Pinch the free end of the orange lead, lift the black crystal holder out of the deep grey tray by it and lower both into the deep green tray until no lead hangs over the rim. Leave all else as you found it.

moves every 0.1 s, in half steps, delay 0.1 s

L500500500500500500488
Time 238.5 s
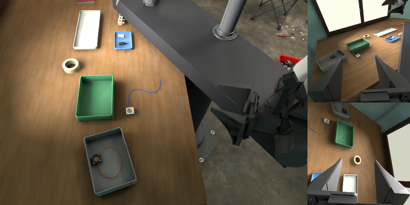C557 R465596403465559427412454505075 L540608324409521535536501593075

L490502495493504498500
L477506486482508495481
L456516477465518488500
L435526469449528478488
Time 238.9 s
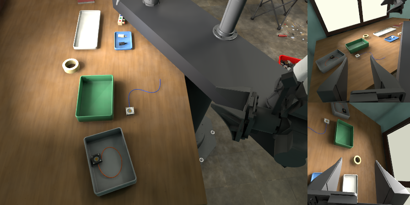C557 R465596403465559427412454505075 L539608325410522538539502592051

L415534460434538470500
L401546459424544465488
L396554463418548461500
L399564466414550456488
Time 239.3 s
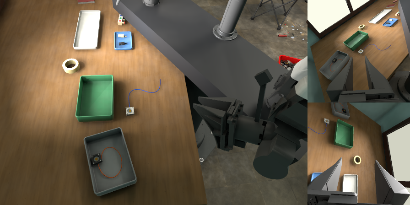C557 R465596403465559427412454505075 L526610321421541545557523579027

L404568467411550453500
L413570465408552453500
L419572465407552451500
L423576464407552449500
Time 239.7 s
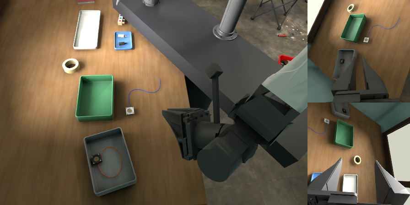C557 R465596403465559427412454505075 L508614316438568539577541549015

L426578464407554449500
L427580463406554447500
L429580461404556448500
L432580459404556448500
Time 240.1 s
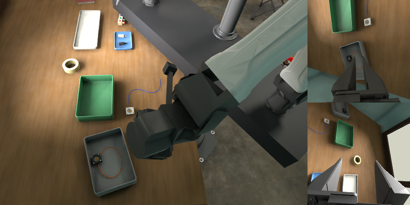C557 R465596403465559427412454505075 L491621313458589518591541510015

L436580458403556447500
L445580455403556447500
L450578456407552449500
L459574456412550452500
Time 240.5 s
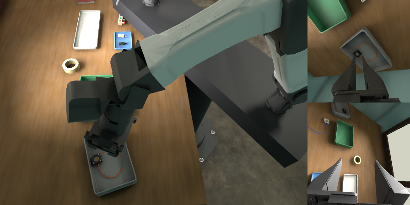C557 R465596403465559427412454505075 L475629311473595486593522472015

L470566457428540457500
L483554459
L497540466
L504528475
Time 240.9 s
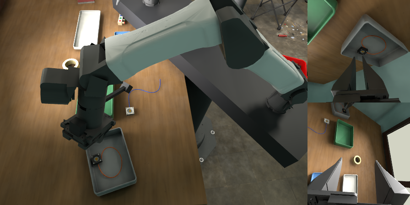C557 R465596403465559427412454505075 L467638308481590461588498452015

L507520481
hold
hold
hold
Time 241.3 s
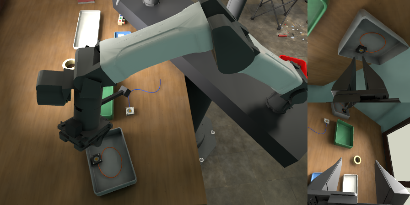C557 R465596403465559427412454505075 L466638306483589457587493452015

L510520494496502493500
L509524492496504501500
L509530492496504511500
L508538493497506518500
L499524493497506527500
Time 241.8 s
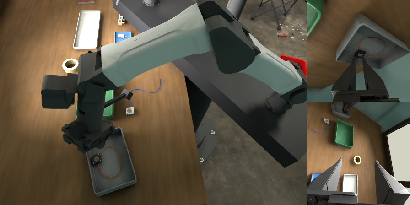C557 R465596403465559427412454505075 L469644306485589457587491451015

L474506491498506534500
L462504490499504533500
L472528493502504520500
L485534498
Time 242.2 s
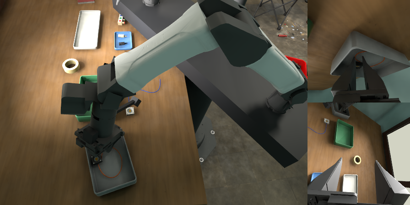C557 R465596403465559427412454505075 L471650306478587457587497450015

L490532498502502506500
hold
hold
hold
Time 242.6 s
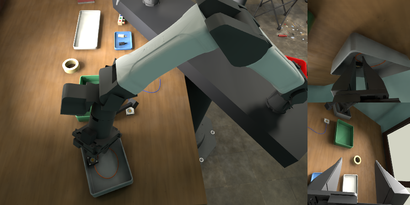C557 R465596403465559427412454505075 L468650305474586456586501450015

L506516500504502499500
L503502500504502502500
L500504500504502499500
L497510500505502496500
L497514500
L497516500
L500520500505502493500
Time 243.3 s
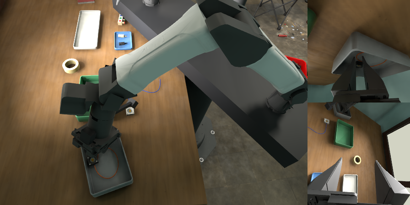C557 R465596403465559427412454505075 L467649305473586457586502449015

hold
hold
hold
L508536501
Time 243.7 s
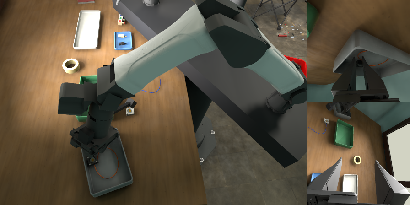C557 R465596403465559427412454505075 L467650305473586457586502449015

L508546501
L508550501
L507550499503502495484
hold
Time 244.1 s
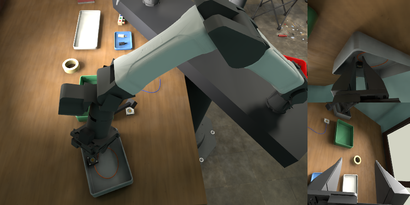C557 R465596403465559427412454505075 L467650306473586457586501449013

hold
hold
L508542501
L504510502503502495500
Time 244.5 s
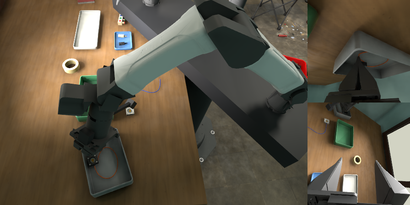C557 R465596403465559427412454505075 L467650305473586457586502449000

L498470504502502499500
L497424497498502501500
L495378488494504505500
L489334475485506513500
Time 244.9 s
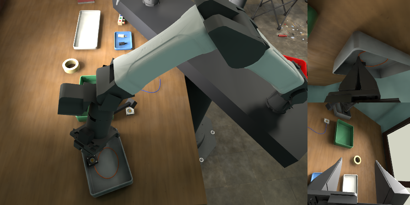C557 R465596403465559427412454505075 L467649306474587457586500449000

L479294460476510521500
L471274448468512528500
L471278440466512528500
L480294443464512523500
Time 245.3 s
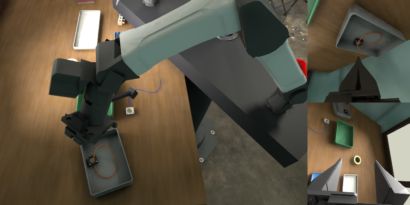C557 R465596403465559427412454505075 L465628303466581452584503446000

L489310448468512518500
L495328461469510514500
L500338476472510511500
L504338486472510511500
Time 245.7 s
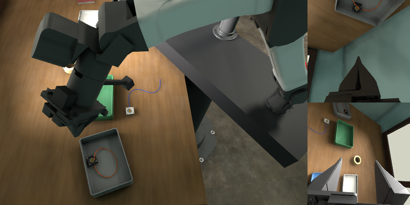C557 R465596403465559427412454505075 L461606297456571445581505441000

L507338496475510511500
L510346499480508507500
L511362504484506503500
L512396505489504496500
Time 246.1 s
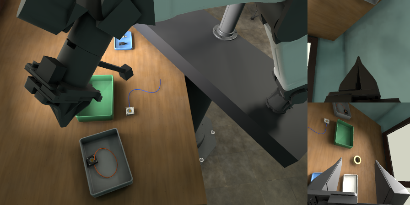C557 R465596403465559427412454505075 L460589296450563441578503438000

L517438504
L520482501495502486500
hold
L517526501
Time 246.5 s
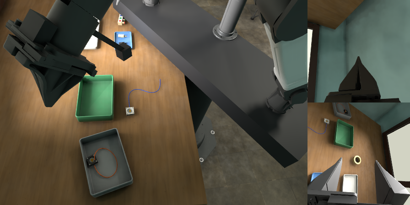C557 R465596403465559427412454505075 L460575296447559440577505437000

L508522501
hold
hold
L500532506501500492516
L498554510506500492500
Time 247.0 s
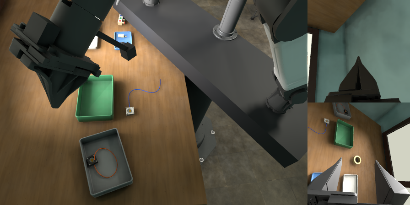C557 R465596403465559427412454505075 L462576297449561440577502437000

L499600517514498488500
L501654523521496484500
L502692527530492482500
L502704527534490484500
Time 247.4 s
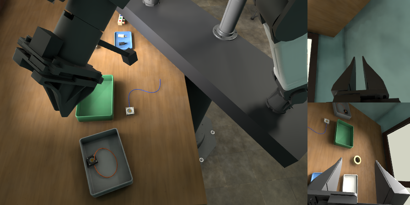C557 R465596403465559427412454505075 L463584297453565441578500437016

L500708524536488487500
L503714524536488487500
L507710523535488485500
L507694523532488485500
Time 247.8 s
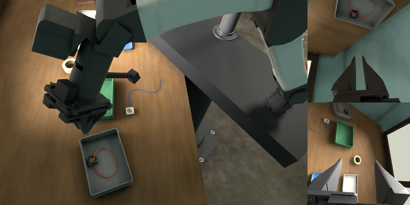C557 R465596403465559427412454505075 L465611301462577449580499440016

L502656527525490492500
L498616528519494497500
L498580528
L494556524
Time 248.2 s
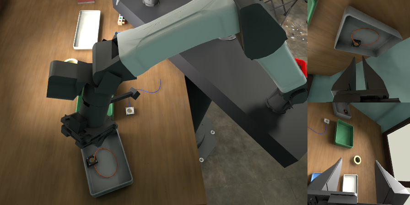C557 R465596403465559427412454505075 L468634304471586457582499443016

L493542519
hold
hold
hold
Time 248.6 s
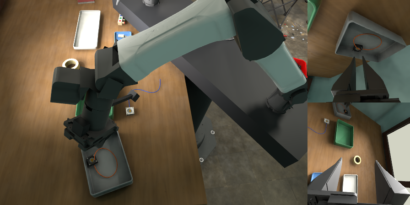C557 R465596403465559427412454505075 L467637305470586458583501444016

L490544516506504500500
L483554517506506500500
L480568520506510500500
L483580520506512498500
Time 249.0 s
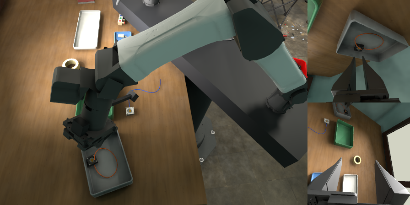C557 R465596403465559427412454505075 L466637305469585458583503444016

L490582519505512496500
L499580517503512495500
L502572514503510495500
L505566512
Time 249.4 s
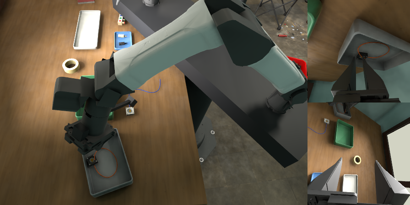C557 R465596403465559427412454505075 L464645306469586460581503442016

L508562512
L508556512
hold
L508542512
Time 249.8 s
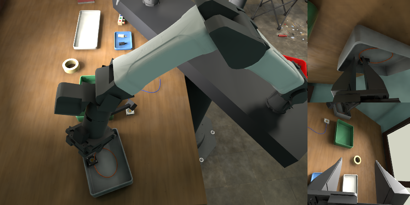C557 R465596403465559427412454505075 L464649306468586460581503441016

hold
hold
L511542512
L511544512503506495484
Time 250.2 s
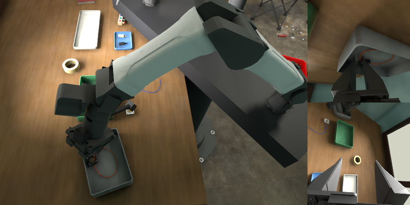C557 R465596403465559427412454505075 L464650306468586460581503441016

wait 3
L511536512
L506508510
L502474509502504496500
L497428500497504500500
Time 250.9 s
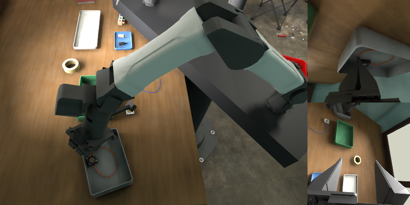C557 R465596403465559427412454505075 L463650306467586461580504441000

L492380488493504504500
L483334472485506513500
L472292456476506521500
L468270445471508528500
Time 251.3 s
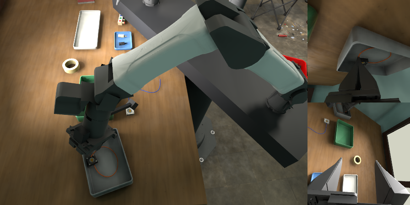C557 R465596403465559427412454505075 L465646306470587460580501440000

L473268442467508529500
L486286448466508525500
L503308460469508519500
L509334476471508515500
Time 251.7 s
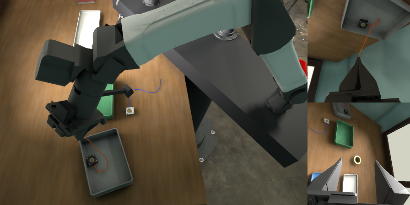C557 R465596403465559427412454505075 L459618300456576453577506437000

L511348491474508512500
L513350497474506512500
L514346498475506514500
L511348501
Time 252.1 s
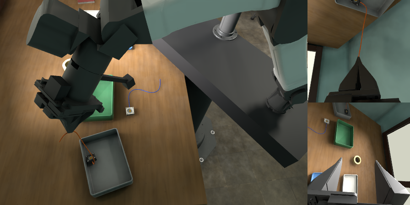C557 R465596403465559427412454505075 L460600298450568447575504434000

L508356501484504506500
L506384498489502502500
L510422496492502497500
L516472500
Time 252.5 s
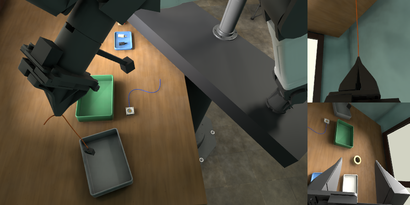C557 R465596403465559427412454505075 L459582298444561444574505432000

L520510501
hold
hold
L503516500498500489500
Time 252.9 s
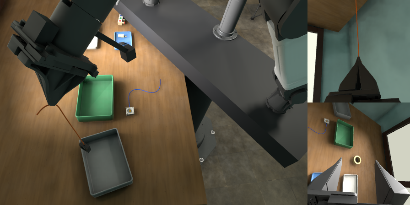C557 R465596403465559427412454505075 L460576298444560443573504432000

hold
hold
hold
hold
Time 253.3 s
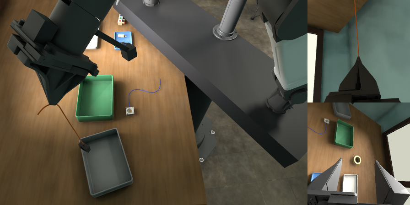C557 R465596403465559427412454505075 L460576298445561443573503432000

hold
hold
hold
hold
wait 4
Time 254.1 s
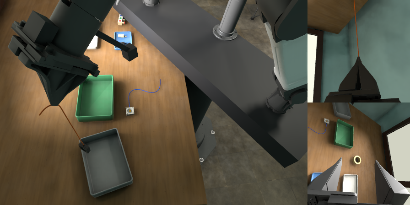C557 R465596403465559427412454505075 L461576298446562443573502432000

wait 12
L497508503497500497500
L495502510497500500500
L493498522497502503500
L489496536497502505500
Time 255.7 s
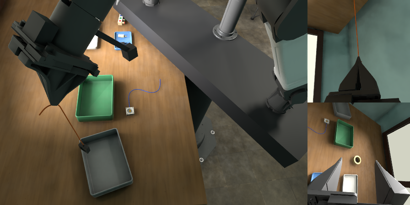C557 R465596403465559427412454505075 L461576298446562443573502432000

L489494555495504510500
L488492572495504512500
L490488589495504512500
L489474600496504517500
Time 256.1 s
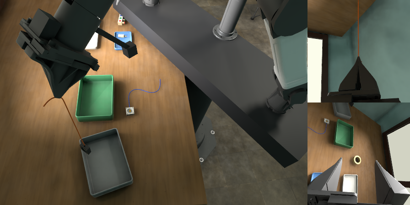C557 R465596403465559427412454505075 L460581306445563445571500429000

L486462608495504518500
L488466611496504517500
L489472606496504511500
L488480596497502508500
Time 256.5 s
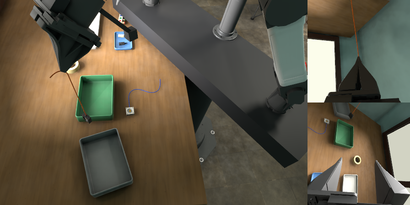C557 R465596403465559427412454505075 L457581323440560447566500425000

L488484577498500507500
L487496562498498504500
L490536546500498497500
L495572537502498490500
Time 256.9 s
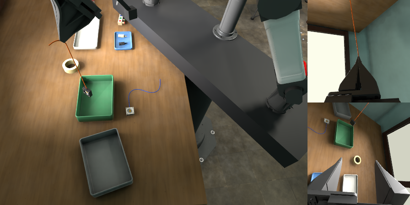C557 R465596403465559427412454505075 L455576337434556450563505422000

L496594525504498489500
L499608514505498490500
L497610508508498493500
L494594505
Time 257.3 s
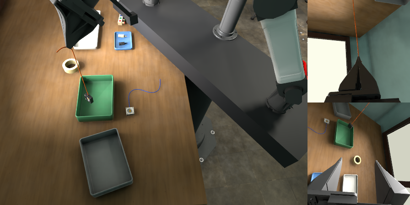C557 R465596403465559427412454505075 L456586340438560450563501422000

L492564515511502504500
L494542529514506507500
L505536551514512501500
L522536571516518494500
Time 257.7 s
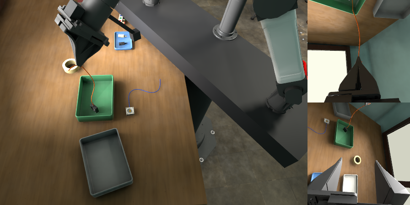C557 R465596403465559427412454505075 L458599340440564452562499422000

L538530595518522487500
L551526612520526483500
L559526619521528479500
L569538612519526473500
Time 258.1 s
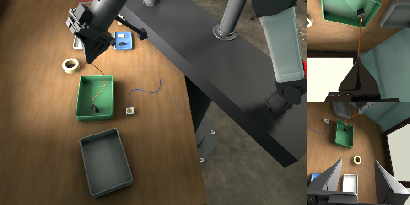C557 R465596403465559427412454505075 L461605351440570461554500416000

L574554600518524469500
L572564588518522469500
L560564575516520470500
L550560563513516473500
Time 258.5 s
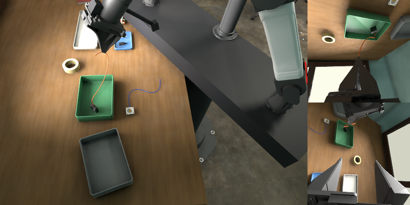C557 R465596403465559427412454505075 L468611366444578473543500410000

L535548543
L525542529507506483500
L520538517
hold
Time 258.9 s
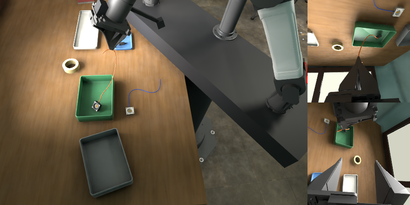C557 R465596403465559427412454505075 L472614371447583480538502408000

hold
hold
L486530502502500496500
L459532496500498500500
L430550481498488504500
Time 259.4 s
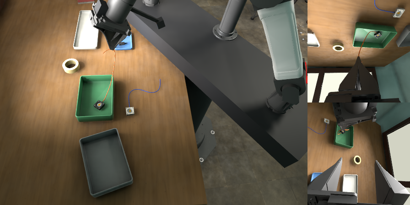C557 R465596403465559427412454505075 L472614371448583480538502408000

L407564467495476507500
L396578439491464508500
L398588414488452511500
L412592394488446511500
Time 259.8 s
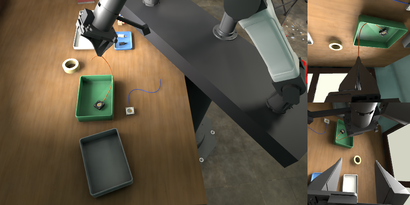C557 R465596403465559427412454505075 L459621369447581476545503411000

L434596379489444509500
L463600373492444507500
L486602374495446504500
L503602397500454503500
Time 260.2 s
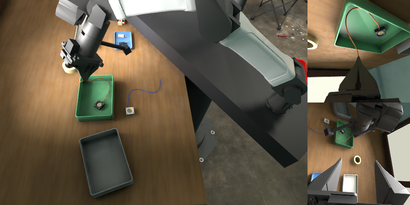C557 R465596403465559427412454505075 L450634353452579460565501424000

L515606420503464500500
L523608450505476496500
L519600473505488493500
L511578488
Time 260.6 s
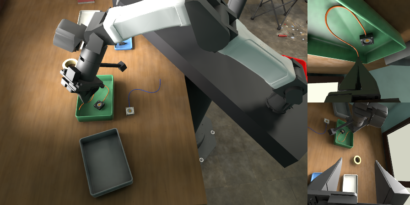C557 R465596403465559427412454505075 L452644341460579454576501435000

hold
hold
hold
hold
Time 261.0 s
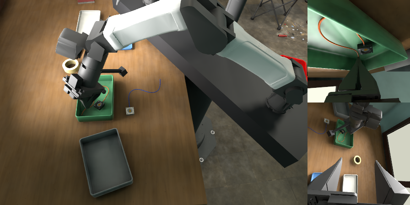C557 R465596403465559427412454505075 L452648340460579454577501436000

hold
L510538502505498496516
L510538502
hold
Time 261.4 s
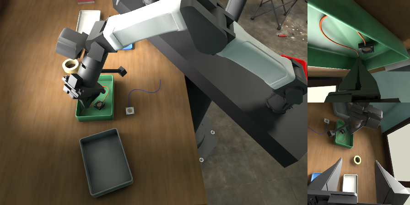C557 R465596403465559427412454505075 L451648340460579454577502436010

hold
L508532501
L506506500503498497500
L501474502
L502430506503500500500
L503384513504500502500
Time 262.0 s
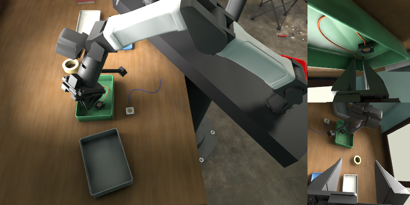C557 R465596403465559427412454505075 L452648340460579454577501436016

L512346519502500506500
L523318523501498507529
L534308526
L542322527499498508540
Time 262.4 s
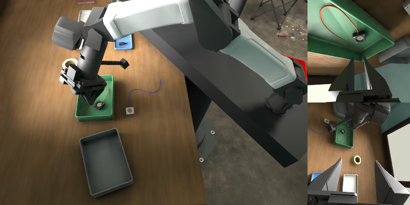C557 R465596403465559427412454505075 L455636341462580454577499436033

L550362520497498503531
L555406511
L548446500
hold
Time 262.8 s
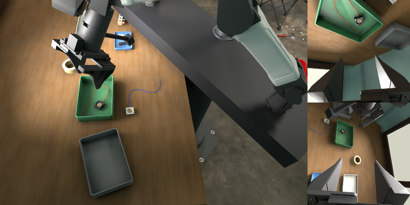C557 R465596403465559427412454505075 L459617345459579455576502435075

hold
hold
L513474497497496500500
hold
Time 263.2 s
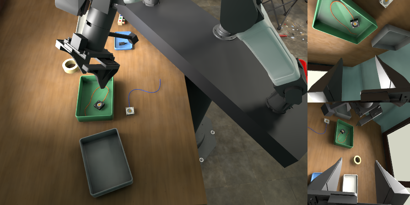C557 R465596403465559427412454505075 L462618345462580454576499435075

hold
hold
hold
hold
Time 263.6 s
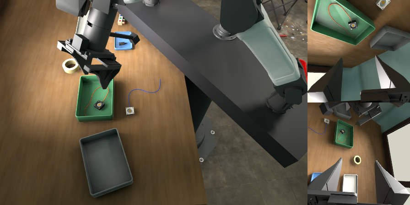C557 R465596403465559427412454505075 L463618344463581453576497436075

hold
hold
hold
hold
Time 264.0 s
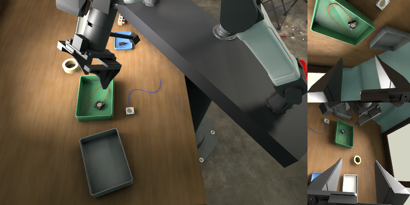C557 R465596403465559427412454505075 L463618344464581453576497436075

hold
hold
hold
hold
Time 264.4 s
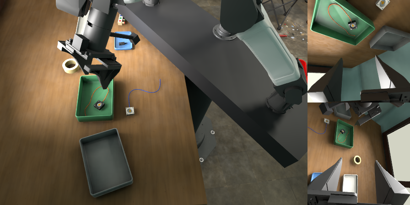C557 R465596403465559427412454505075 L463618344464581453576497436075

done
